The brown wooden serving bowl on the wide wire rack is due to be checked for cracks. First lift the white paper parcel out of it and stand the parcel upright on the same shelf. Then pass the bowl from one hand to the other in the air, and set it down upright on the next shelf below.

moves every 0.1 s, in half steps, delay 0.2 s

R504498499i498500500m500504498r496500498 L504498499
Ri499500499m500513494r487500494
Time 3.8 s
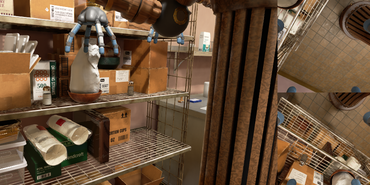C511 R531487572500600500413500452195t500390679i609500679m500609679r391500679e627432609 L443503507500600500587500549195t500610679i610500679m500390679r390500679e418447407

Ri499500499m500513494r487500494
R504500499i497500500m500513494r487500494
Ri496500501m500510494r490500494
Ri495500500m500509494r491500494
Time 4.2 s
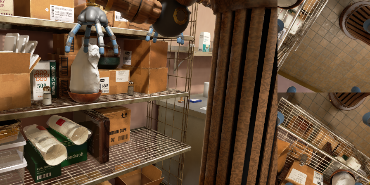C511 R531486572500600500413500451195t500390679i608500678m500621674r379500674e627432609 L443503507500600500587500549195t500610679i610500679m500390679r390500679e418447407

Rm500507494r493500494
Rm500508494r492500494
Rm500508494r492500494
hold
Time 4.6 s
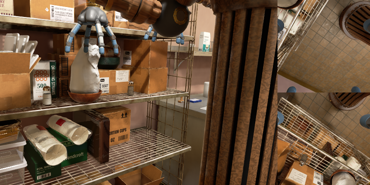C511 R531487572500600500413500452195t500390679i602500679m500631667r369500667e627432610 L443503507500600500587500549195t500610679i610500679m500390679r390500679e418447408

hold
Rm500501499r499500499
hold
R507498497
R509498498
hold
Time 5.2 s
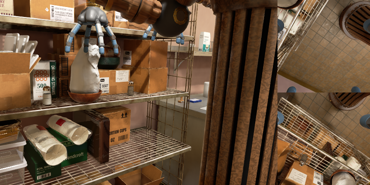C511 R531487572500600500413500452195t500390679i602500679m500638662r362500662e627432609 L443503507500600500587500549195t500610679i610500679m500390679r390500679e418447408

hold
hold
R501500494503494505500t500499500
R496502489508486510500
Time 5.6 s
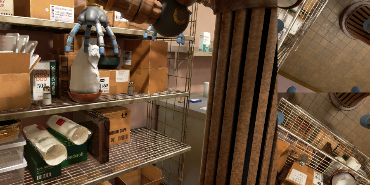C511 R532486572500600500413500452195t500390679i602500679m500638662r362500662e628432609 L444503507500600500587500549195t500610679i610500679m500390679r390500679e418447407

R493502486511480515500
R488500481513474517500t500499499
R479500475514468520500t500498499
R470498471513464523500t500499499e494520507
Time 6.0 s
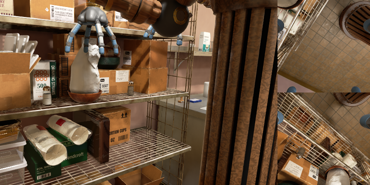C511 R530487570492600506419497441195t500389679i602500679m500638662r362500662e628433610 L443503507500600500587500549195t500610679i610500679m500390679r390500679e418447407

R464496467513460525500t500501500e494524509
R459494462512458527500t500501500e490530510
R456492459512458527500t500501500
R454492459510458527500t500501500
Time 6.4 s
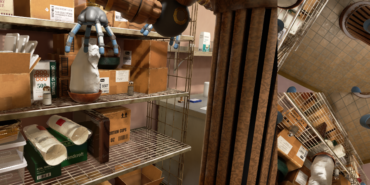C511 R521486563472596511440492420195t500389678i602500679m500638662r362500662e627437611 L443503507500600500587500549195t500610679i610500679m500390679r390500679e418447408

R452492456510458529500t500502501
R452492456512458529500e483544511
R452492456512460529500e484542509
R452494456512460527500
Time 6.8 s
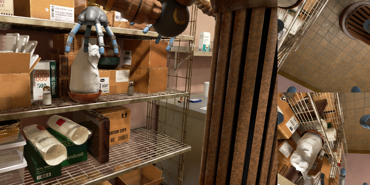C511 R509485554451587507471491405195t500390678i602500679m500638662r362500662e623445614 L443503507500600500587500549195t500610679i610500679m500390679r390500679e418447408

R452498458512460527500
R454500461514460530500
R455504463516462530500
R457506466518462531500e488562506 L504498499
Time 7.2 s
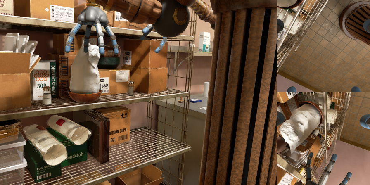C511 R497483545434575497503499400195t500391679i602500679m500638662r362500662e618454615 L443503507500600500587500549195t500610679i610500679m500390679r390500679e418447408

R460510466520464531500e493560505
R464516469522466532500
R469520473523468532500
R472524477523468532500
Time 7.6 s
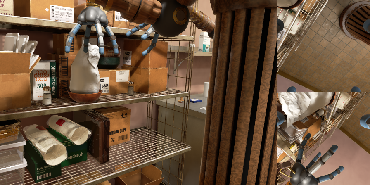C511 R486485537421560486529517406195t500391679i602500679m500638662r362500662e615466616 L443503507500600500587500549195t500610679i610500679m500390679r390500679e418447408

R475528482525470532500
R479530485527474533500
R485532486529476533500
R489534487529476533500
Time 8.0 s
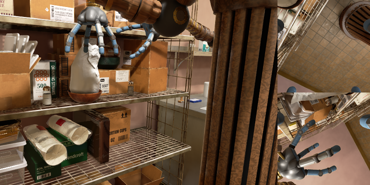C511 R479489532413544477543544421195t500391679i602500679m500638662r362500662e615480617 L443503507500600500587500549195t500610679i610500679m500390679r390500679e418447407

R492534490531478534500
R495534493534480532500
R499536496534482532500
R498536502534484532500
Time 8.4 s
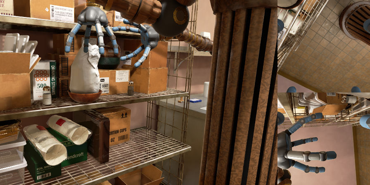C511 R475496529409528470541571443195t500391679i602500679m500638662r362500662e619492615 L443503507500600500587500549195t500610679i610500679m500390679r390500679e418447407

R499534506534486532500
R500534508536486531500
R499538514536488531500
R496538520538488529500
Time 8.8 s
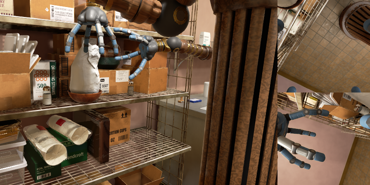C511 R474504530408514464526592470195t500391679i602500679m500638662r362500662e624502613 L443503507500600500587500549195t500610679i610500679m500390679r390500679e418447407

R492540527539490527500
R490542535541490528500
R486544544541492526500
R480544553542494524500
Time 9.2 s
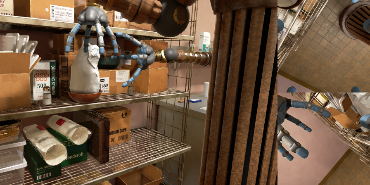C511 R472512535409505459505600501195t500391679i602500679m500638662r362500662e628507612 L443503507500600500587500549195t500610679i610500679m500390679r390500679e418447407

R475546564542494522500
R471544575542496522500
R467536583541498519500
R467528583536500514500e477494503
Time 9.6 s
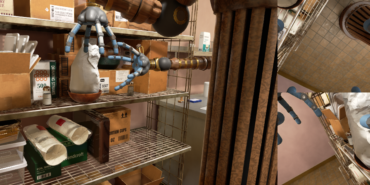C511 R467522548410503456486593534195t500391679i602500679m500638662r362500662e629511610 L443503507500600500587500549195t500610679i610500679m500390679r390500679e418447407

R470520577530500511500e474490504
R474514570524502510500
R478508561519502506500
R483502549515502505500
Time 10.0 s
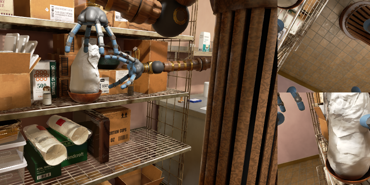C511 R459529565411504455476579556195t500391679i602500679m500638662r362500662e626512610 L443503507500600500587500549195t500610679i610500679m500390679r390500679e418447407

R487500540511502505500
R491500529507502504500
R499500514504502501500
hold
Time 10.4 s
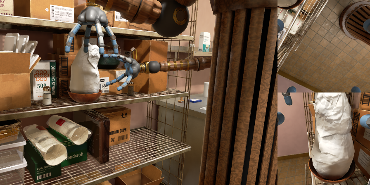C511 R455530576410506457473571565195t500391679i602500679m500638662r362500662e622512610 L443503507500600500587500549195t500610679i610500679m500390679r390500679e418447407

hold
R502498498
R500498498
R485500495
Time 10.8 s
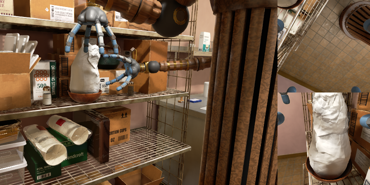C511 R454530577410506457474571566195t500391679i602500679m500638662r362500662e622512610 L443503507500600500587500549195t500610679i610500679m500390679r390500679e418447407

R465502490
R444504483
R429504480e423508487
R419506476e412508482
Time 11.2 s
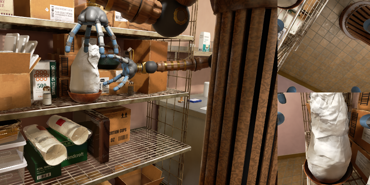C511 R449531576410506457473571565195t500391679i602500679m500638662r362500662e617512610 L444503507500600500587500549195t500610679i610500679m500390679r390500679e418447407

R417506475e413510476
R426504475502502502500e417508475
R438502474
R450502474
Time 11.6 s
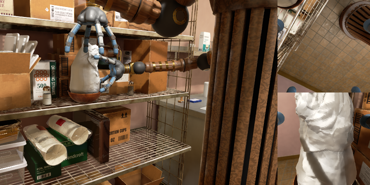C511 R432532572410506457473571565195t500391679i602500679m500638662r362500662e600514606 L443503507500600500587500549195t500610679i610500679m500390679r390500679e418447407

R462500479
R471500483
R480500487
hold
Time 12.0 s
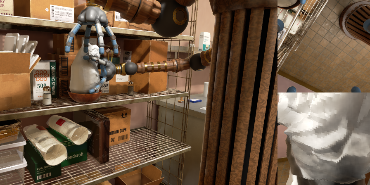C511 R419533566410505457473570566195t500391679i602500679m500638662r362500662e587515602 L443503507500600500587500549195t500610679i610500679m500390679r390500679e418447408

R500498498i500500501
hold
Ri499500502
Ri499500501m500494505r506500505
R503498497m500492506r508500506
Ri500500499m500490506r507500505
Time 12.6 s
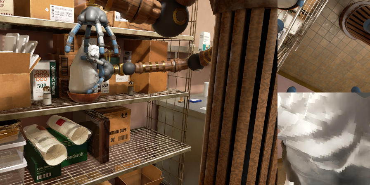C511 R417533565410506457473570566195t500391679i602500679m500638662r362500662e584515601 L444503507500600500587500549195t500610679i610500679m500390679r390500679e418447407

Ri503500498m500490506
Ri501500499m499490506
Rm498490505
Rm498490505
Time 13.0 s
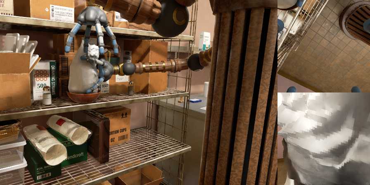C511 R416534565410506457473570566195t500391679i602500679m501629668r366499665e584515600 L443503507500600500587500549195t500610679i610500679m500390679r390500679e418447407

Rm497490505
hold
hold
hold
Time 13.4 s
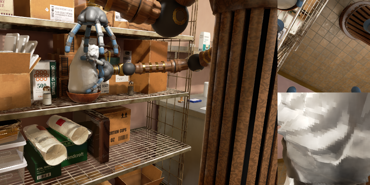C511 R416534565410505457473570566195t500391679i603500679m500621672r366498665e584516600 L443503507500600500587500549195t500610679i610500679m500390679r390500679e418447407

hold
R504492499
hold
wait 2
Rm499494503
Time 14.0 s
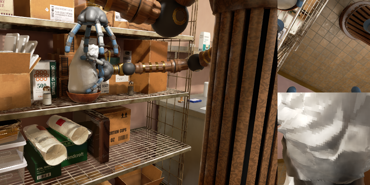C511 R416533565410505457473570566195t500391679i603500679m499619673r365498664e584516600 L443503507500600500587500549195t500610679i610500679m500390679r390500679e418447407

R504496499m499493503
Rm499492504
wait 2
Ri492500501m501489504r509501506
Ri492500502m501488505
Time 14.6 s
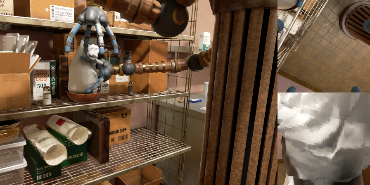C511 R416533565410505458473570566195t500391679i603500679m499617674r365499664e584516600 L443503507500600500587500549195t500610679i610500679m500390679r390500679e418447407

Ri492500501m500489504
Ri494500501m497493503
Ri495500500m496496502r508502505
Ri495500500r509502506
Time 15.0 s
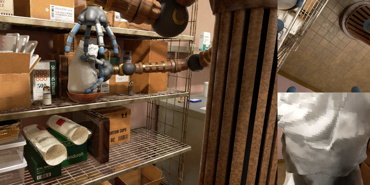C511 R416533565410505457473570566195t500391679i596500680m502613676r366498665e584516600 L443503507500600500587500549195t500610679i610500679m500390679r390500679e418447407

Rt500501500
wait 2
Rt500497498i488500501
hold
Ri488500501
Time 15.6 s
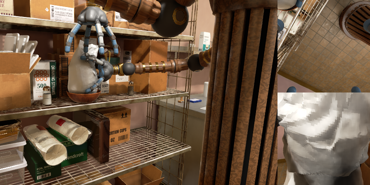C511 R416533565410505457473570566195t500392679i589500680m501615675r367498666e584516600 L443503507500600500587500549195t500610679i610500679m500390679r390500679e418447407

Rt500501500i491500500
Ri493500499
Rt500502500i495500499
hold
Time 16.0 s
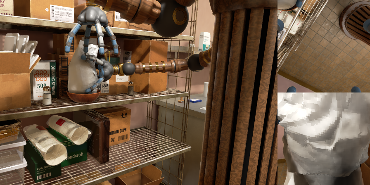C511 R416533565410505457473570566195t500390677i576500681m501615675r367498666e584516600 L443503507500600500587500549195t500610679i610500679m500390679r390500679e418447407

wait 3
Rt500507502i496500499
hold
hold
Rt500504500
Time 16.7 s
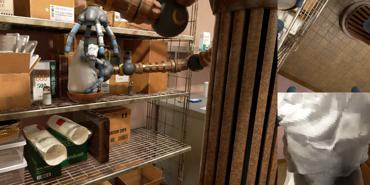C511 R416533565410505457473570566195t500395678i569500680m501615675r367498666e584516600 L443503507500600500587500549195t500610679i610500679m500390679r390500679e418447407

Rt500502500
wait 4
Rt500504500i492500501
Rt500503500
Ri492500501
Rt500503500i491500500
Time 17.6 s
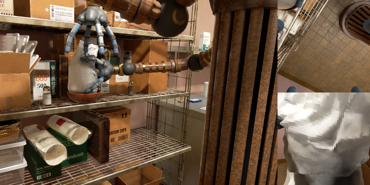C511 R416533565410505457473570566195t500399679i566500679m501616675r367498666e584516600 L443503507500600500587500549195t500610679i610500679m500390679r390500679e418447407

Ri491500500
Rt500504500i491500499
Rt500506501i491500499
Rt500500501
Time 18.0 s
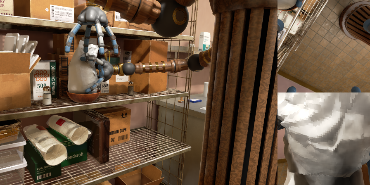C511 R416533565410505457473570566195t500400678i554500680m501616675r367498666e584516600 L443503507500600500587500549195t500610679i610500679m500390679r390500679e418447407

Rt500500502
Rt500501502i494500499
Rt500502502
Rt500503501
R504494499t500503500
R504488499t500500499
R504478499t500498498i494499499
R504466499t500497497
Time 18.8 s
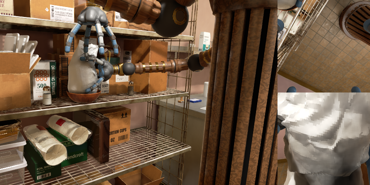C511 R416533565410505457473570566195t500400680i553501681m500616675r367498666e584516600 L443503507500600500587500549195t500610679i610500679m500390679r390500679e418447407

R507460497
R507456497t500500499
R505454497
R504458499
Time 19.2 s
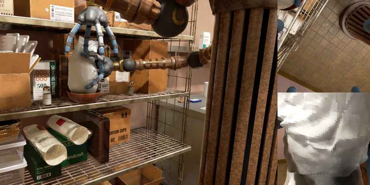C511 R416527565410505458473570566195t500398677i552500681m500616675r366499665e584512602 L443503507500600500587500549195t500610679i610500679m500390679r390500679e418447407

R504464499
R504470499
R504476499
R504486499
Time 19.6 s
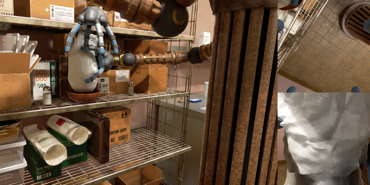C511 R416519565410505458473570566195t500398677i552500681m500616675r366499665e584505604 L443503507500600500587500549195t500610679i610500679m500390679r390500679e418447407

hold
hold
hold
hold
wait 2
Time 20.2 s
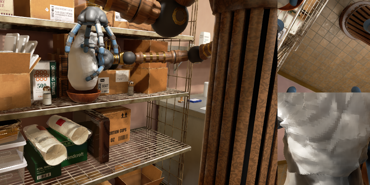C511 R416517565410505457473570566195t500398677i552500681m500616675r366499665e584504605 L443503507500600500587500549195t500610679i610500679m500390679r390500679e418447407

R510496500498504500500
R516496504498508500500
R521496505500512500500
R525496506500516500500
R529496509500520500500
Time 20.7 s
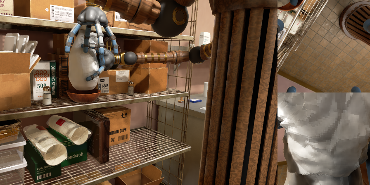C511 R418518566408505461476571567195t500398677i552500681m500616675r366499665e586504605 L443503507500600500587500549195t500610679i610500679m500390679r390500679e418447407

R531494509500522500500
R534496512500524500500
R537498510500526500500e528516502
R538496513500528500500e525522499
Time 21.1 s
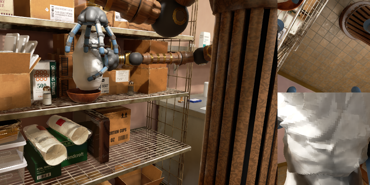C511 R422518569404505474485570569195t500398677i552500681m500616675r366499665e593506607 L443503507500600500587500549195t500610679i610500679m500390679r390500679e418447407

R538494513500528500500
R540496515500526500500
R539496517500526500500
R543498520500528500500
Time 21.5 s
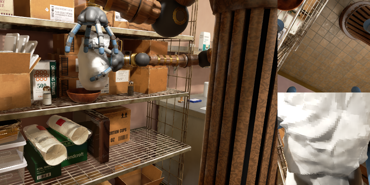C511 R431518573400505497501570571195t500398677i552500681m500616675r366499665e600510608 L443503507500600500587500549195t500610679i610500679m500390679r390500679e418447407

R545498520500528500500
R548498523500528500500
R550498526500528500500
R550498526500528500500e513536487
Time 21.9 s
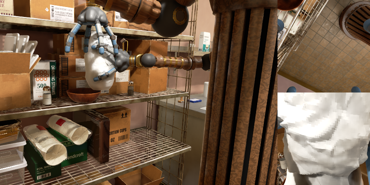C511 R440518579402505518516570569195t500398677i552500681m500616675r366499665e605514607 L443503507500600500587500549195t500610679i610500679m500390679r390500679e418447407

R547500527500528502500e512540484
R547506527500526502500
R546514525500524500500
R540524523500522500500
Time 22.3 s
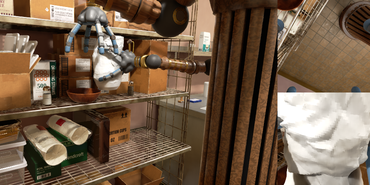C511 R450520585407505537530570564195t500398677i552500681m500616675r366499665e609522605 L443503507500600500587500549195t500610679i610500679m500390679r390500679e418447407

R534532520500518500500
R524536514500512500500
R513536507500508502500
R508532502
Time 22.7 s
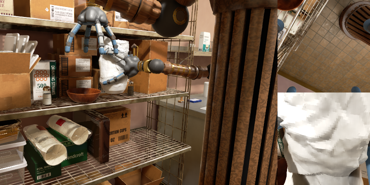C511 R458526591414506550539570559195t500398677i552500681m500616675r366499665e612529602 L443503507500600500587500549195t500610679i610500679m500390679r390500679e418447407

R504526499
R504518499
R504514499
hold
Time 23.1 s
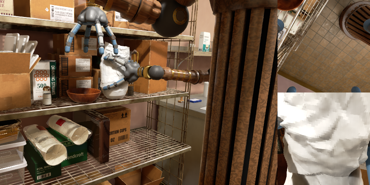C511 R459534592415505552540571559195t500398677i552500681m500616675r366499665e614534599 L443503507500600500587500549195t500610679i610500679m500390679r390500679e418447407

R502502498
hold
hold
R502504500t500503502i495501499
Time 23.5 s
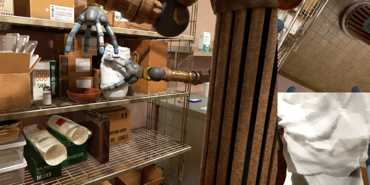C511 R459535592415505552540571559195t500397677i553499681m501615675r366498665e614535598 L444503507500600500587500549195t500610679i610500679m500390679r390500679e418447408

Rt500497501i508501502m497499501r506503504
Rt500487496i538501501m498509496r502503501
Rt500475488i562501494m498518490r497503497
Rt500474485i573500480m499519488r495503496
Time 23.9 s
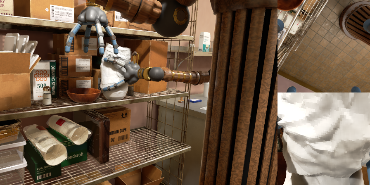C511 R459535592415505552540571558195t500396678i557500682m501616675r367497666e614535598 L443503507500600500587500549195t500610679i610500679m500390679r390500679e418447408

Rt500480488i552500479m499514491r495502496
Rt500489492m500508494
hold
Rm500501499
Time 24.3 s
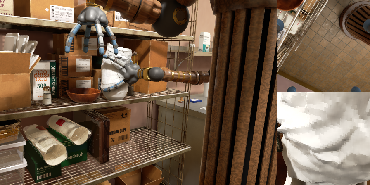C511 R459535592415505552540571558195t500366662i633500666m500636663r363500662e614535598 L443503507500600500587500549195t500610679i610500679m500390679r390500679e418447408

R507496497
R514496493e505506497
R519496490e509508496
hold
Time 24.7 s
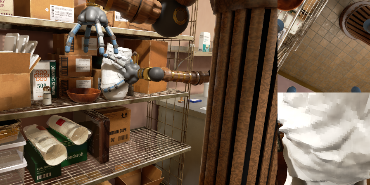C511 R459535592415505552540571558195t500363659i638500662m500638662r362500662e614535598 L443503507500600500587500549195t500610679i610500679m500390679r390500679e418447408

hold
hold
R516496491
R531494482
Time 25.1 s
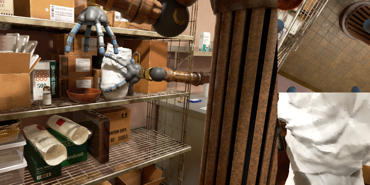C511 R461535590415505552540571558195t500363659i638500662m500638662r362500662e616536597 L444503507500600500587500549195t500610679i610500679m500390679r390500679e418447408

R547492474
R559492466
R566490462
R567490460
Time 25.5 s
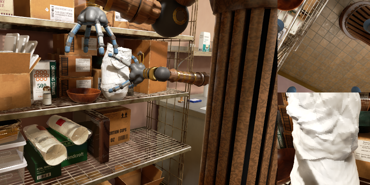C511 R468534586415505552540571558195t500363659i638500662m500638662r362500662e620537597 L443503507500600500587500549195t500610679i610500679m500390679r390500679e418447408

R559492464
R552492469e530510493
R543494475e526508494
R533494481e517504496
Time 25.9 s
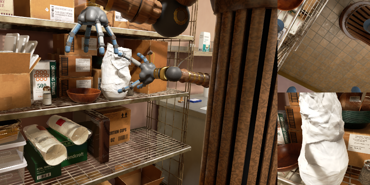C511 R480533579415505552540571558195t500363659i638500662m500638662r362500662e629538596 L444503507500600500587500549195t500610679i610500679m500390679r390500679e418447407

R519496490e509502498
R509498496e502502498
hold
hold
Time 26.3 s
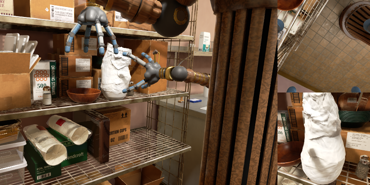C511 R487532575415505552540571558195t500363659i638500662m500638662r362500662e633539595 L443503507500600500587500549195t500610679i610500679m500390679r390500679e418447408

R502498498
hold
hold
R502500498
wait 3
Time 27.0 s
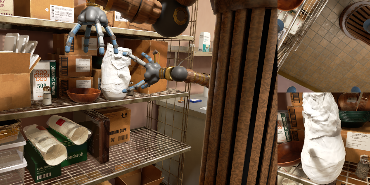C511 R487532575415505552540571558195t500363659i638500662m500638662r362500662e633540595 L443503507500600500587500549195t500610679i610500679m500390679r390500679e418447408

Li502500499r498500499
Li512500495r488500495
Li521500490r479500490
Li525500486r475500486
Li518500489r482500489
Li515500490r485500490
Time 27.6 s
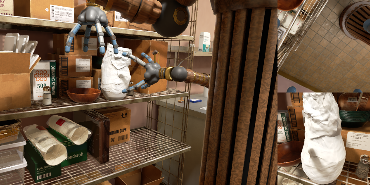C511 R486532575415505552540571558195t500363659i638500662m500638662r362500662e633540595 L443503507500600500587500549195t500610679i616500676m500390679r384500676e418447408

Li510500492r490500492
Li507500494r493500494
hold
Rt500501501i501500499m500499501r499500500
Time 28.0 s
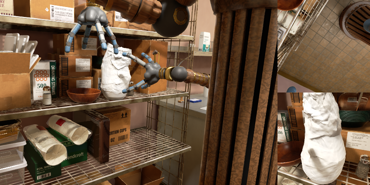C511 R486532575415505552540571558195t500363659i638500662m500638662r362500662e633540595 L443503507500600500587500549195t500610679i642500661m500390679r358500661e418447408

Rt500507507i503500498m500492506r497500499
Rt500517514i505500497m500482512r495500498
Rt500523517i507500496m500476515r494500497
Rt500522513i504500498m500479512r496500497
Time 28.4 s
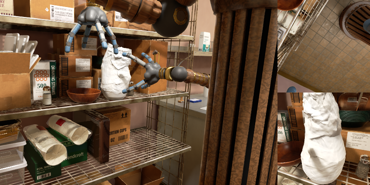C511 R486532575415505552540571558195t500365661i639500661m500636663r360500661e633540595 L443503507500600500587500549195t500610679i645500658m500390679r355500658e418447408

Rt500513507i503500499
Rt500504502
Rr495500496
Rr495500496
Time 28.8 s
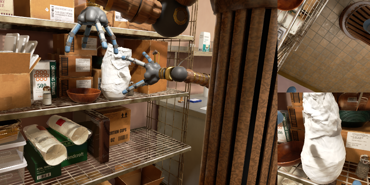C511 R486532575415505552540571558195t500391679i646500657m500612678r357500660e633540595 L443503507500600500587500549195t500610679i645500658m500390679r355500658e418447408

R508506494498498500500t500505500m500494500 L509498498500496500500t500494500m500506500
R515520487494496501500t500511500m500488500 L519498496498488498500t500489500m500511500
R523536479488492499500t500511500m500489500 L528500494499480496500t500488500m500512500
R531550472482488498500t500509500m500489500 L534502493499474496500t500491500m500511500
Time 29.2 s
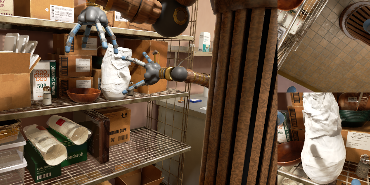C511 R487532574415506552540571558195t500392679i646500657m500609679r355500658e633540595 L444503507500600500587500550195t500608679i645500658m500392679r355500658e418447408

R533564464477484495500t500506500m500489500 L537506498497466493500t500494500m500511500
R534576460469480491500t500505500m500489500e556488498 L537512506497460493500t500495500m500511500
R532580460462480485500t500505500m500489500e550476507 L534520512499456494500t500495500m500511500
R528576465460482479500t500507500m500489500e532462520 L529524517501452496500t500493500m500511500
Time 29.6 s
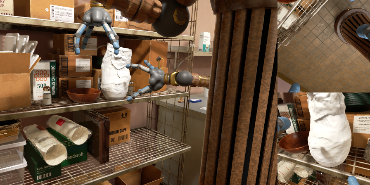C511 R492544568411513543536577552169t500405679i646500657m500593679r354500658e643540593 L450504507504600499575498566168t500595679i645500658m500407679r355500658e419444408

R524568468459486474500t500507500m500489500 L522530521501452496500t500492500m500511500
R521560470457490472500t500508500m500489500 L515534526503452497500t500492500m500511500
R515552469459496472500t500508500m500489500 L508540528504452499500t500492500m500511500
R512544464460502470500t500508500m500488500 L501544531506452499500t500492500m500512500
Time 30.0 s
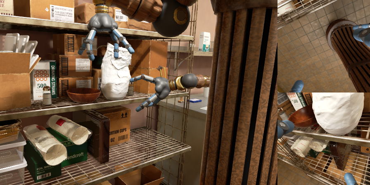C511 R498561559410535525542585532147t500413679i646500657m500580679r354500658e650534595 L456510510508600500547496588146t500586679i645500658m500421679r355500658e419440411

R515544452463508465500t500508500m500488500e442484522 L494548534510452502500t500492500m500512500
R518546440470512462500t500508500m500488500e430508509 L486554534512454503500t500492500m500512500
R525554428475516464500t500508500m500488500 L476560535515456505500t500492500m500512500
R536560422479520465500t500510500m500488500 L463564537519456506500t500490500m500512500
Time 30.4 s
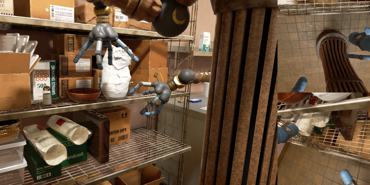C511 R501573551421560511561579505124t500423679i646500657m500566679r354500658e643528601 L456520518507600507511492599122t500576679i645500658m500434679r355500658e417440415

R547564420487522466500t500511500m500487500 L457566537523460509500t500488500m500513500
R555564422494524470500t500512500m500487500e441568452 L453562536524468510500t500488500m500513500
R559558429497524477500t500513500m500487500e459568446 L453554534526476512500t500487500m500513500
R560552434500522484500t500513499m500487499e473560447 L454546531526482512500t500487500m500513500
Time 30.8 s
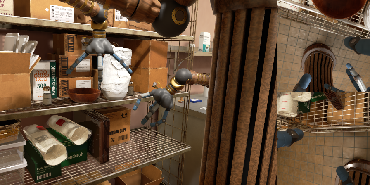C511 R508587535440580510578560484097t500435679i646500657m500552679r354500658e628538596 L447534527499598520479480596096t500564679i645500658m500449679r355500658e415446416

R556544441503518488500t500514499m500487499e482552451 L459538528526488512500t500487500m500513500
R551538448501516494500t500513500m500494500e491544457 L464532525522492511500t500487499m500506499
R543532454500514498500t500512500m500495500e498536465 L471524520518494510500t500487499m500505499
R537528461500512500500t500512500m500497500e500526471 L478518516516496510500t500487500
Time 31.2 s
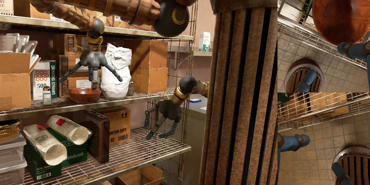C511 R521599520454587517582550470065t500451679i646500657m500536679r354500658e622551585 L437545535488592536467462586064t500548679i645500658m500464680r355500658e414458412

R532522468500508500500t500503499i499500501m500495498e501518478 L485510511510498509500t500498499i500500501m500507498r500500501
R526516475500506502500t500509496i496500504m500482493r503500503e504514484 Lt500492495i495500504m500518492r505500504
R518510484t500504500i500501500m500500501r500500499e504508491 Lt500499500i501500500m500499500r499500500
R510504492t500507498i499500501m500493497r501500501 Lt500491498i498500502m500507497r502500502
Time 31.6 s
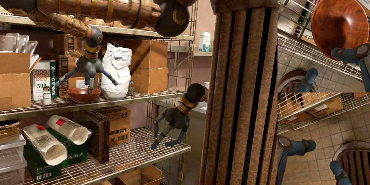C511 R529605512456587522579549463046t500465679i646500657m500531678r354500658e622557579 L431550539482587546467451580044t500533679i646500658m500470678r354500658e414467409

R504500499500500500500t500497502i502500498m500509503r498500498 Lt500485494i494500505m500514492r506500505
Rt500499500m500502500r499500499 Lt500502502i501500499m500494503r499500499
R502500498t500499502m500507503 Lt500506504
Ri503500497r497500498
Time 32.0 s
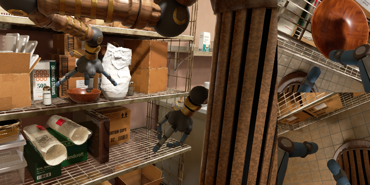C511 R531607510455587522578550461034t500471677i644500659m500524676r354500658e623558578 L431550539481587546467450580024t500524675i643500660m500481673r357500660e414468409

hold
Rr497500497 L506496499
hold
L504496499
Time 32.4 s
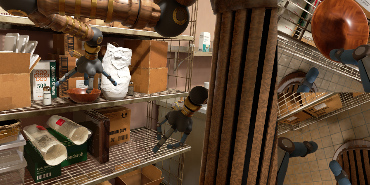C511 R531607510455587522578550461041t500470679i644500660m500530679r355500658e623559578 L430550539481587546467450580040t500530679i645500658m500470679r355500658e414468409

hold
hold
R502500498 L503512507
L501528515
L497540522
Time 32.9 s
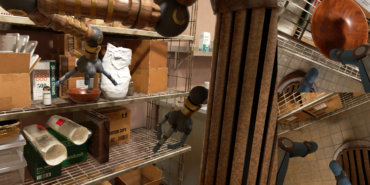C511 R531607510455587522578550461041t500470679i644500660m500531679r354500657e623559578 L431549539481587546467450580041t500530679i645500658m500470679r355500658e414467409

L497544524
L497542522
L498534518502500500500
L497524512
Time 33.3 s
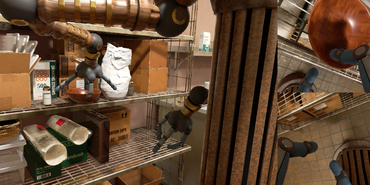C511 R530607510455587522578550461041t500470679i644500660m500531679r354500657e623559577 L430558543481587546467450580041t500530679i645500658m500470679r355500658e412475414

L498516508
L501508504
hold
hold
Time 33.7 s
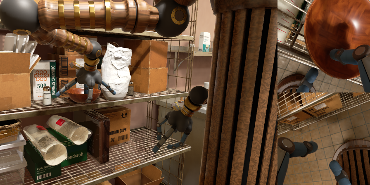C511 R530607510455587522578550461041t500470679i644500660m500531679r354500657e623559577 L428564547481587546467450580041t500530679i645500658m500470679r355500658e412480417

hold
Lt500495500m500505500
hold
Lt500495500m500505500
Lt500495500m500505500
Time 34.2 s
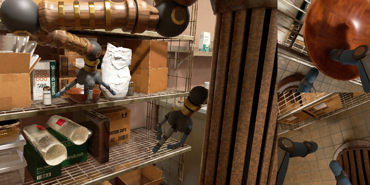C511 R531607510455587522578550461041t500470679i644500660m500531679r354500657e623559577 L428565547481587546467450580039t500529679i645500658m500471679r355500658e412481417

L504498499t500495500m500505500
Lt500495500m500505500
Lt500495500m500505500
Lt500495500m500505500
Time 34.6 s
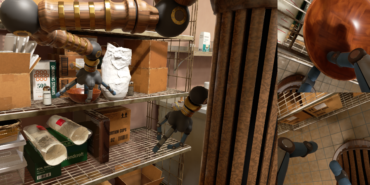C511 R530607510455587522578550461041t500470679i644500660m500531679r354500657e623559577 L428564547481586546467450580024t500522679i645500658m500478679r355500658e412481417

Lt500495500m500506500
Lt500495500m500506500
Lt500495500m500506500
Lt500495500m500506500
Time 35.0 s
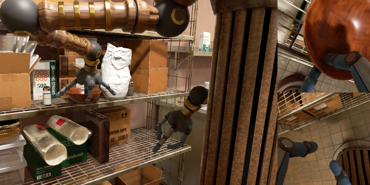C511 R530607510455587522578550461041t500470679i644500660m500531679r354500657e623559577 L428565547481586546467450580012t500515679i645500658m500484679r355500658e412481417

Lt500495500m500506500
Lt500495500m500507499
Lt500495497m500509495
Lt500485490i494500505m500523484r506500505
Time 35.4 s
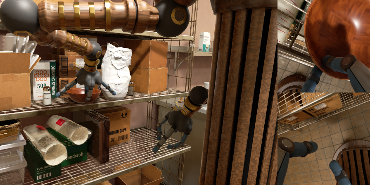C511 R530607510455587522578550461041t500470679i644500660m500531679r354500657e623559577 L428565547481586546467450580002t500510679i645500658m500489680r355500658e412481417

Lt500476482i492500506m500535472r508500506
Lt500474481i492500506m500536470r508500506
Li492500506m500537470r508500506
L504492499i492500505m500536471r508500505
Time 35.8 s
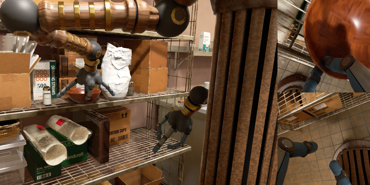C511 R530607510455587522578550461041t500470679i644500660m500531679r354500657e623559577 L428565547481587546467450580000t500508678i639500663m500492679r361500663e412481417

L504482499i492500505r508500505
L502470498i492500505r508500505
L503458497i493500504r507500504e500468502
L505456495i493500504r507500504e499462496
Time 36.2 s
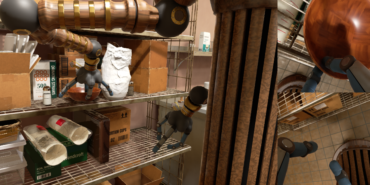C511 R530607510455587522578550461041t500470679i644500660m500531679r354500657e623559577 L428563547481587546467450580000t500508678i631500668m500492678r369500668e412480417

L508458492i493500504r507500504
L509464488
L507472487i494500503r506500503
L507482489i494500503r506500503
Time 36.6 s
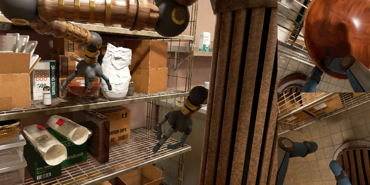C511 R531607510455587522578550461041t500470679i644500660m500531679r354500657e623558577 L429554546481587546467450580000t500508678i622500673m500492678r378500673e412472416

hold
hold
hold
hold
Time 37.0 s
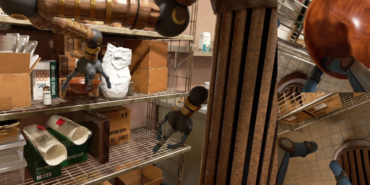C511 R530607510455587522578550461041t500470679i644500660m500531679r354500657e623558577 L429551544481587546467450580000t500508678i616500677m500492678r384500677e413470414

L509498488500506500500
L516500473500512500500
L522500456502518500500
L527502445502522500500
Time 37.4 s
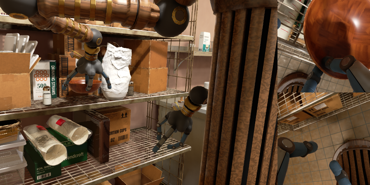C511 R530607510455587522578550461041t500470679i644500660m500531679r354500657e623558577 L430551543483587547469450581000t500508678i616500677m500492678r384500677e413469413

L532504431500528500500
L536506424500534500500e541462427
L538508423500536500500e544450424
L540508423500536500500
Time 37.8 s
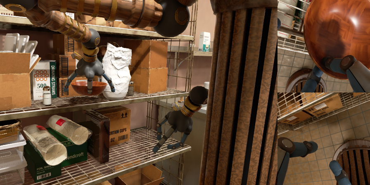C511 R530607509455587522578550461041t500470679i644500660m500531679r354500657e623558577 L436552530491587549485450585000t500508678i615500677m500492678r384500677e418466399

L538512431500536500500
L538518441500536500500
L534526457500536498500
L533534473500536498500
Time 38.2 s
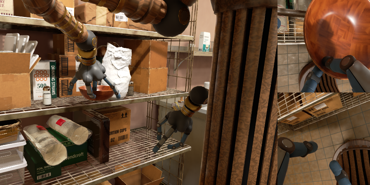C511 R531607510455587522578550461041t500470679i644500660m500531679r354500657e623558578 L444555514504586550510450586000t500508678i615500677m500492678r385500677e428456384

L531544489498536500500
L530550503498536500500
L532556511500538500500
L531558515500536500500
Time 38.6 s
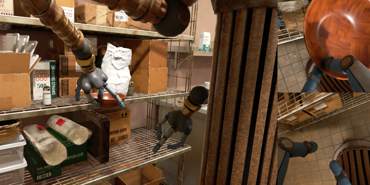C511 R531607510455587522578550462041t500470679i644500660m500531679r354500657e623558578 L451562509516587547530450581000t500508678i615500677m500492678r385500677e429454383

L531558517500536500500
L531556517500536500500
L531556517500536500500
L530556519500536500500
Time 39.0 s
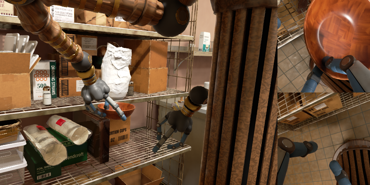C511 R530607510455587522578550461041t500470679i644500660m500531679r354500657e623558578 L458577512531586540553450568000t500508678i615500677m500492678r385500677e421463394

L530558519500536502500
L530558519500536502500
L531558517500536500500
L530556519500534500500
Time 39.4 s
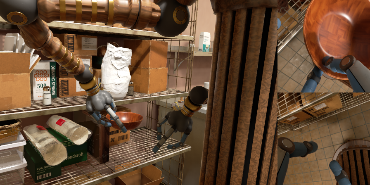C511 R531607510455587522578550461041t500470679i644500660m500531679r354500657e623558578 L464588516539587531568450553000t500508678i615500677m500492678r385500677e415474407

L530558519500534502500
L531558517500534502500t500474481m500535472
L529554517500534500500
L527550516500532500500
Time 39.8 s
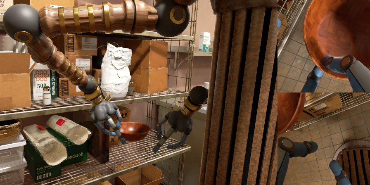C511 R530607510455587522578550461041t500470679i644500660m500531679r354500657e623558578 L471604520546587518581450530000t500508678i615500677m500492678r385500677e411485423

L526546514500530500500
L524540514500526502500e504542556
L520534513500520502500e503534548
L516528510500518500500e505528542
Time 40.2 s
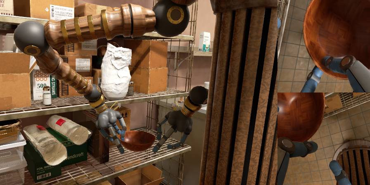C511 R530607510455587522578550461041t500470679i644500660m500531679r354500657e623558577 L476615523550587506586450510000t500508678i615500677m500492679r385500677e410495437

L513520507500514500500
L511514505500510500500
L508508502
hold
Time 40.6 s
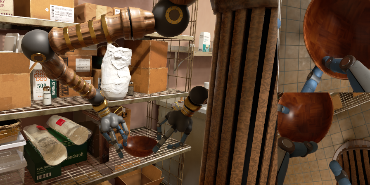C511 R530607510455587522578550461041t500470679i644500660m500531679r354500657e622559577 L479621525550587499587450499000t500508678i615500677m500492679r385500677e411501446

hold
R492512508498500502500
R480526518496500501500
R472536524494500501500
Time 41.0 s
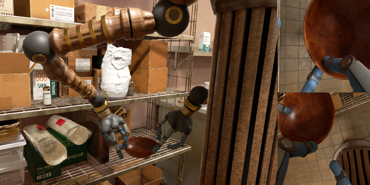C511 R530607510455587522578550461041t500470679i644500660m500531679r354500657e622559577 L480622525550587499587450498000t500508678i615500677m500492679r385500677e411502447

R470540526493500503500e514494509
R473542519e510500502
R481538510e500502498
R487528505e498500498
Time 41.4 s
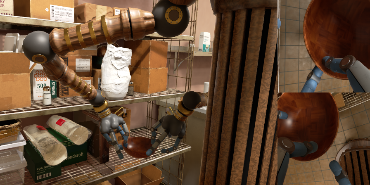C511 R523616515455587519577549459041t500470679i644500660m500531679r354500657e624557579 L480622526550587499587450498000t500508678i615500677m500492679r385500677e411502447

R491520502
R498510502
R502502500
hold
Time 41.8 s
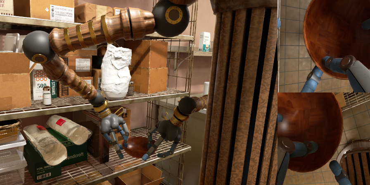C511 R520622516454587518577549459041t500470679i644500660m500531679r354500657e624558578 L480622525550587499587450498000t500508678i615500677m500492679r385500677e411502447

hold
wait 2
Rt500505500i502500498m500495500
hold
Rt500505500m500495500
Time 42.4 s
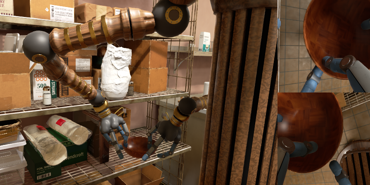C511 R520622516454587518577549459041t500470679i644500660m500531679r354500657e624558579 L480622525550587499587450498000t500508678i615500677m500492679r385500677e411502447

Rt500505500i503500497m500495500
Rt500505500m500495500
Rt500505500m500495500
Rt500505500m500494500
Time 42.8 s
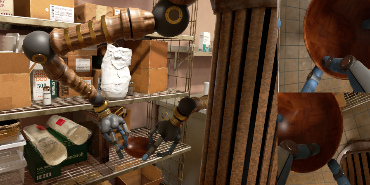C511 R520622516454587518577549459028t500477679i642500661m500525679r354500657e624558579 L480622525550587499587450498000t500508678i615500677m500492679r385500677e411502447

Rt500505500m500494500
Rt500505500m500494500
Rt500505500m500494500
Rt500505500m500494500
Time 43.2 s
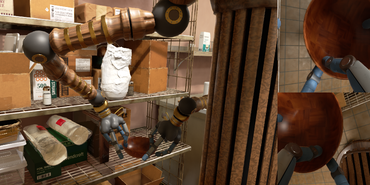C511 R520622516454587518577549459015t500483679i642500661m500518679r354500657e624558579 L480622525550587499587450498000t500508678i615500677m500492679r385500677e411502447

Rt500505500m500494499 Lt500473480m500535473
Rt500505500m500493499
Rt500506499m500494499
Rt500505497i503500497m500492495r501500501
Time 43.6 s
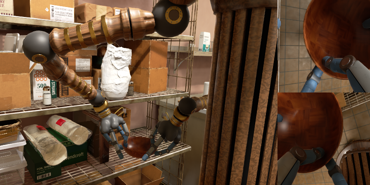C511 R520622516454587518577549459003t500489679i642500661m500512679r354500657e624558579 L480622525550587499587450498000t500508678i615500677m500492679r385500677e411502447

Rt500514490i500500499m500477484r507500506
Rt500523482i496500503m500466472
Rt500525481i494500505m500465471r508500506
Ri495500504m500465472r508500506
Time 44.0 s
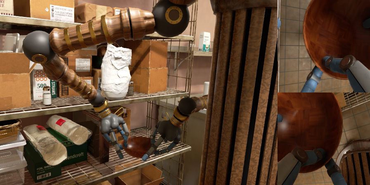C511 R520622516454587518577549459000t500492678i639500663m500509678r357500660e624558579 L480622525550587499587450498000t500508678i615500677m500492679r385500677e411502447

Ri496500503r508500506 Lt500486491m500519488
Ri496500502r508500505 Lt500501500m500501500
Ri497500502r508500505 Lm500499500
Ri498500501r508500505 Lt500501500m500499500
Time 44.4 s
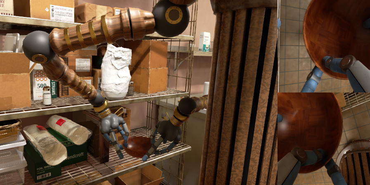C511 R520622516454587518577549459000t500492678i633500668m500508678r366500667e624558579 L480622525550587499587450498000t500508678i615500677m500492679r385500677e411502447

Ri495500503r508500505 Lt500501499m500498499
Ri496500503r509500505 Lt500502499m500498499
Ri495500503 Lt500509499i513500494m500491499r487500494
Ri498500501r505500502 Lt500514500i517500491m500486500r483500491
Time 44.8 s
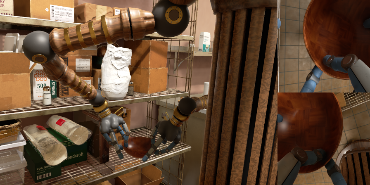C511 R520622516454587518577549459000t500492678i627500672m500508678r376500673e624558579 L480622525550587499587450498002t500511679i615500677m500489679r385500677e411502447

Ri501500499r504500501 Lt500511501i517500490r483500490
Ri500500499r503500501 Li516500489r484500489
Ri498500501 Li514500490r486500490
Ri496500502 Li511500492m500499500r489500492
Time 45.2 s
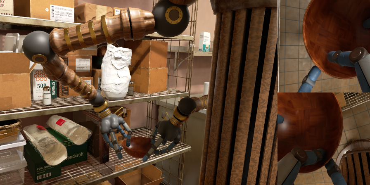C511 R520622516454587518577549459000t500492678i625500673m500508678r384500677e624558579 L480622525550587499587450498027t500524679i632500668m500477678r368500668e411502447

Ri495500503
Li502500498r498500498
Li502500498r498500498
hold
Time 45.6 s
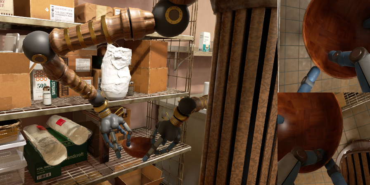C511 R520622516454587518577549459000t500492678i621500675m500508678r384500677e624558579 L480622525550587499587450498030t500525679i644500659m500475679r356500659e411502447

Li503500497r497500497
L498492500
L492480498
L484464498
L476452499i504500496r496500496
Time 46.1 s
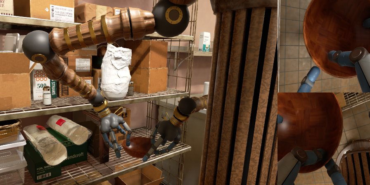C511 R520622516454587518577549459000t500492678i619500676m500508678r384500677e624558579 L479621526550587499587450498030t500525679i643500660m500475679r357500660e411502447

R503502505500502500500 L471444500
R504508517500506500500 L471440502
R505514532502512500500 L473446500
R506518546503518503500 L477452501
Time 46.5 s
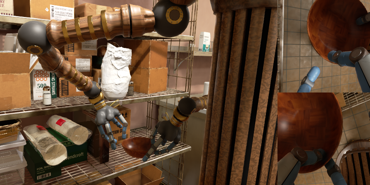C511 R520622517455587518577549459000t500492678i619500676m500508678r384500677e624558579 L474612526550587499587450498030t500525679i643500660m500475679r357500660e410494444

R505526559503522503500e526504496 L482462500
R506532571506526501500e528506492 L486470499
R508536582506530501500e527508490 L492480498
R507538586505532503500e525508489
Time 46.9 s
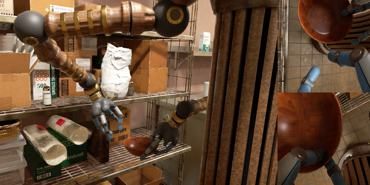C511 R521628529457586527570550449000t500492678i619500676m500508678r384500677e628558578 L467601526550587499587450498030t500525679i643500660m500475679r357500660e409487440

R506538590505532503500e521510488
R506538590507532504500e516512485
R502540589508532502500e507516479
R496538589506532501500e497518477
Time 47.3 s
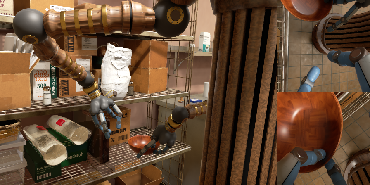C511 R522637549464585539555553436000t500492678i619500676m500508678r384500677e634559576 L466599526550587499587450498030t500525679i643500660m500475679r357500660e409486439

R487538585506530501500e485520474
R473538582505528503500
R460534575503526503500
R452530567502522500500
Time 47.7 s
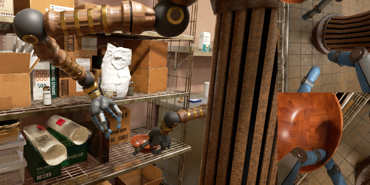C511 R520646569474583550538556427000t500492678i619500676m500508678r384500677e634563571 L466599526550587499587450498030t500525679i643500660m500475679r357500660e409486439

R449526554502518500500
R451522544502514502500
R457516535502510502500
R465512529502508502500
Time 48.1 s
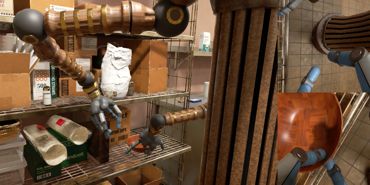C511 R510653584483582554526557422000t500492678i619500676m500508678r384500677e622567566 L466599526550587499587450498030t500525679i643500660m500475679r357500660e409486440

R472510524502506502500
R477506519502504502500
R485502511502504502500
hold
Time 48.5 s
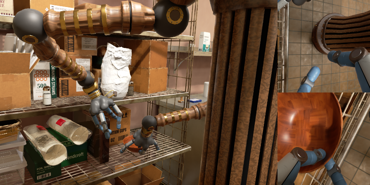C511 R503656590486582555521557420000t500492678i619500676m500508678r384500677e612568564 L466599526550587499587450498030t500525679i643500660m500475679r357500660e409486440

hold
hold
hold
hold
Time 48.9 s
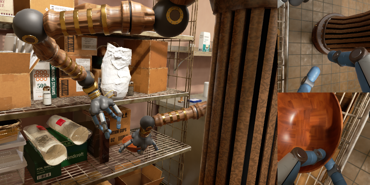C511 R501657591487582556519557420000t500492678i619500676m500508678r384500677e610567563 L466599526550587499587450498030t500525679i643500660m500475679r357500660e409486440

R502498500
R502496502
hold
hold
R502498498
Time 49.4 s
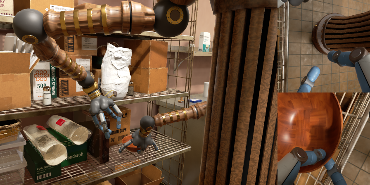C511 R501657592487582556519558420000t500492678i619500676m500508678r384500677e610567564 L466599526550587499587450498030t500525679i643500660m500475679r357500660e409486439

hold
R502500498
R502510500498500500500
R502520500
R502526498496500499500
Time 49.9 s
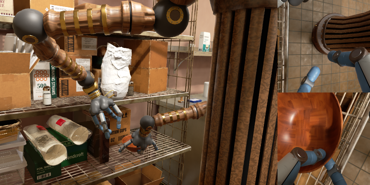C511 R501656592487582556519558420000t500492678i619500676m500508678r384500677e610567564 L466599526550587499587450498030t500525679i643500660m500475679r357500660e409486440

R504530499496500499500
R502528500496500499500
R502524498496500499500
R502518498
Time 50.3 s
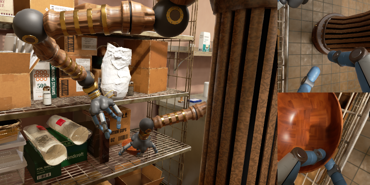C511 R501662592488583554519555419000t500492678i619500676m500508678r384500677e608568563 L466599526550587499587450498030t500525679i643500660m500475679r357500660e409486440

R504512499
R504506499
hold
hold
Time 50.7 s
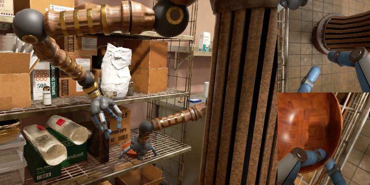C511 R501667592488585552520553418000t500492678i619500676m500508678r384500677e606568562 L466599526550587499587450498030t500525679i643500660m500475679r357500660e409486440

hold
hold
R502500500
R502504500
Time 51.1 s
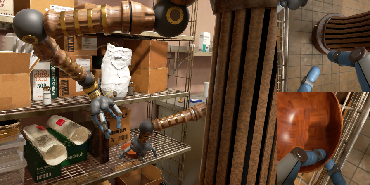C511 R501668592488585552520553418000t500492678i619500676m500508678r384500677e606568561 L466599526550587499587450498030t500525679i643500660m500475679r357500660e409486440

R502504498
R502504498
R502504498
R502504500
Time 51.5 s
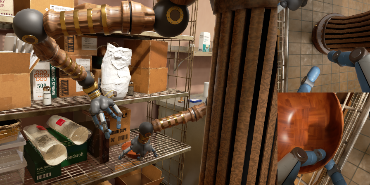C511 R501668592488585552519553418000t500492678i619500676m500508678r384500677e606568561 L466599526550587499587450498030t500525679i643500660m500475679r357500660e409486440

R504504501
hold
R504502499498500500500
hold
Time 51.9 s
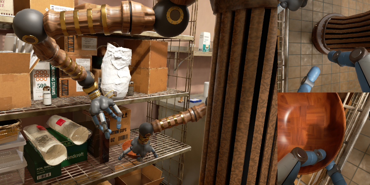C511 R501669592488584552519554418000t500493677i619500676m500508678r384500677e605568561 L466599526550587499587450498030t500525679i643500660m500475679r357500660e409486440

hold
Rt500518488m500473480
R502498500t500506496m500490494
Rt500499500m500501500
Rt500499500
Rt500499500m500501500
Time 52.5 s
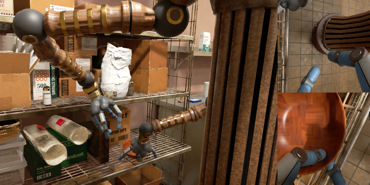C511 R501669592488585552520553417000t500492678i619500676m500509678r384500677e605568561 L466599526550587499587450498030t500525679i643500660m500475679r357500660e409486440

Rt500498499m500502499
Rt500494500i505500497m500506500r494500497
Rt500486501i514500491m500513500r484500491
Rt500483501i516500490m500512501r483500491
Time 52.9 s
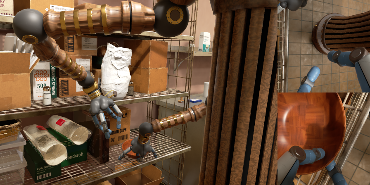C511 R501669592488585552520553417003t500489677i619500676m500511678r384500677e605568561 L466599526550587499587450498030t500525679i643500660m500475679r357500660e409486440

Rt500485501i516500489r484500490
Rt500495501i514500490r487500491
Rt500502500i510500492m500502500r488500491
Rr491500493
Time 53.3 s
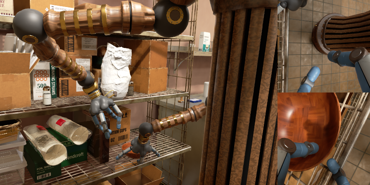C511 R501670592488585551520553417033t500471679i637500665m500523679r366500666e605568561 L466599526550587499587450498030t500525679i643500660m500475679r357500660e409486440

R504496499t500503500i503500497
R504494499
R502492500r499500499
R502492500r499500499
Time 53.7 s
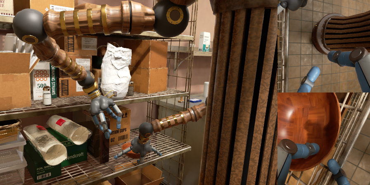C511 R501669592488585551520553417031t500474679i645500659m500525679r356500659e605568561 L466599526550587499587450498030t500525679i643500660m500475679r357500660e409486440

hold
R502496498
hold
hold
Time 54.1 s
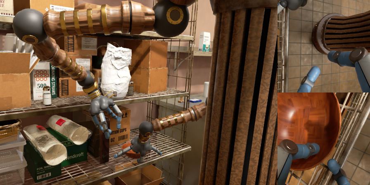C511 R501668592488585551520553417030t500475679i645500658m500525679r354500658e606568561 L466599526550587499587450498030t500525679i643500660m500475679r357500660e409486440

hold
R504486493
R506472483
R510460474
R514450466
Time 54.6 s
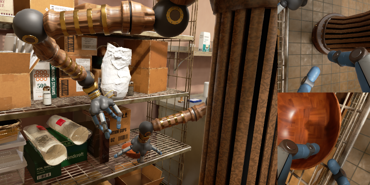C511 R501668592488585552520553417030t500475679i645500658m500525679r354500658e606568562 L466599526550587499587450498030t500525679i643500660m500475679r357500660e409486440

R523446454
R529446445
R531452445
R530460449
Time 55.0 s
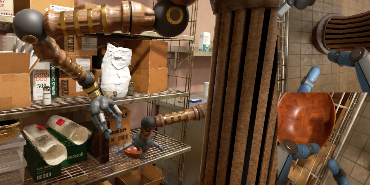C511 R504657584488585551520553417030t500475679i646500658m500525679r354500658e612569561 L466599526550587499586450498030t500525679i643500660m500475679r357500660e409486439

R527468455
R523474464
R518480473
R515484479e508504492
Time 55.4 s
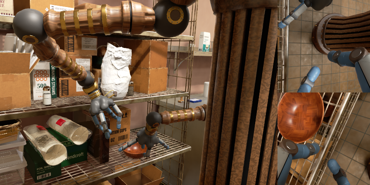C511 R509648572487585551520553417030t500475679i646500658m500525679r354500658e619570560 L466599526550587499587450498030t500525679i643500660m500475679r357500660e409486439

R511490488500500500500
hold
hold
hold
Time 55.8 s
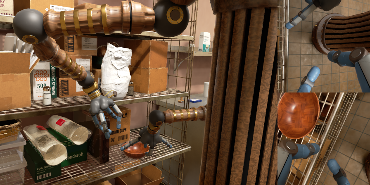C511 R512645568488585551519553417030t500475679i646500658m500525679r354500658e621571559 L466599526550587499587450498030t500525679i643500660m500475679r357500660e409486440

hold
hold
hold
hold
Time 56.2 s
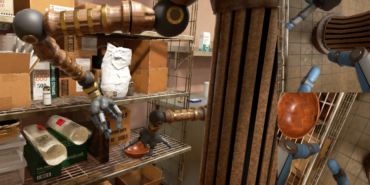C511 R512645568488585551520553417030t500475679i646500658m500525679r354500658e621571559 L466599526550587499587450498030t500525679i643500660m500475679r357500660e409486440

hold
hold
hold
hold
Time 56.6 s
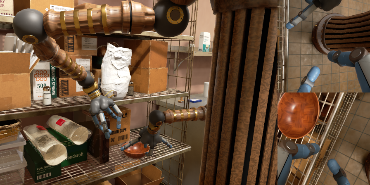C511 R512645568488585551520553417030t500475679i646500658m500525679r354500658e621571559 L466599526550587499587450498030t500525679i643500660m500475679r357500660e409486440

done
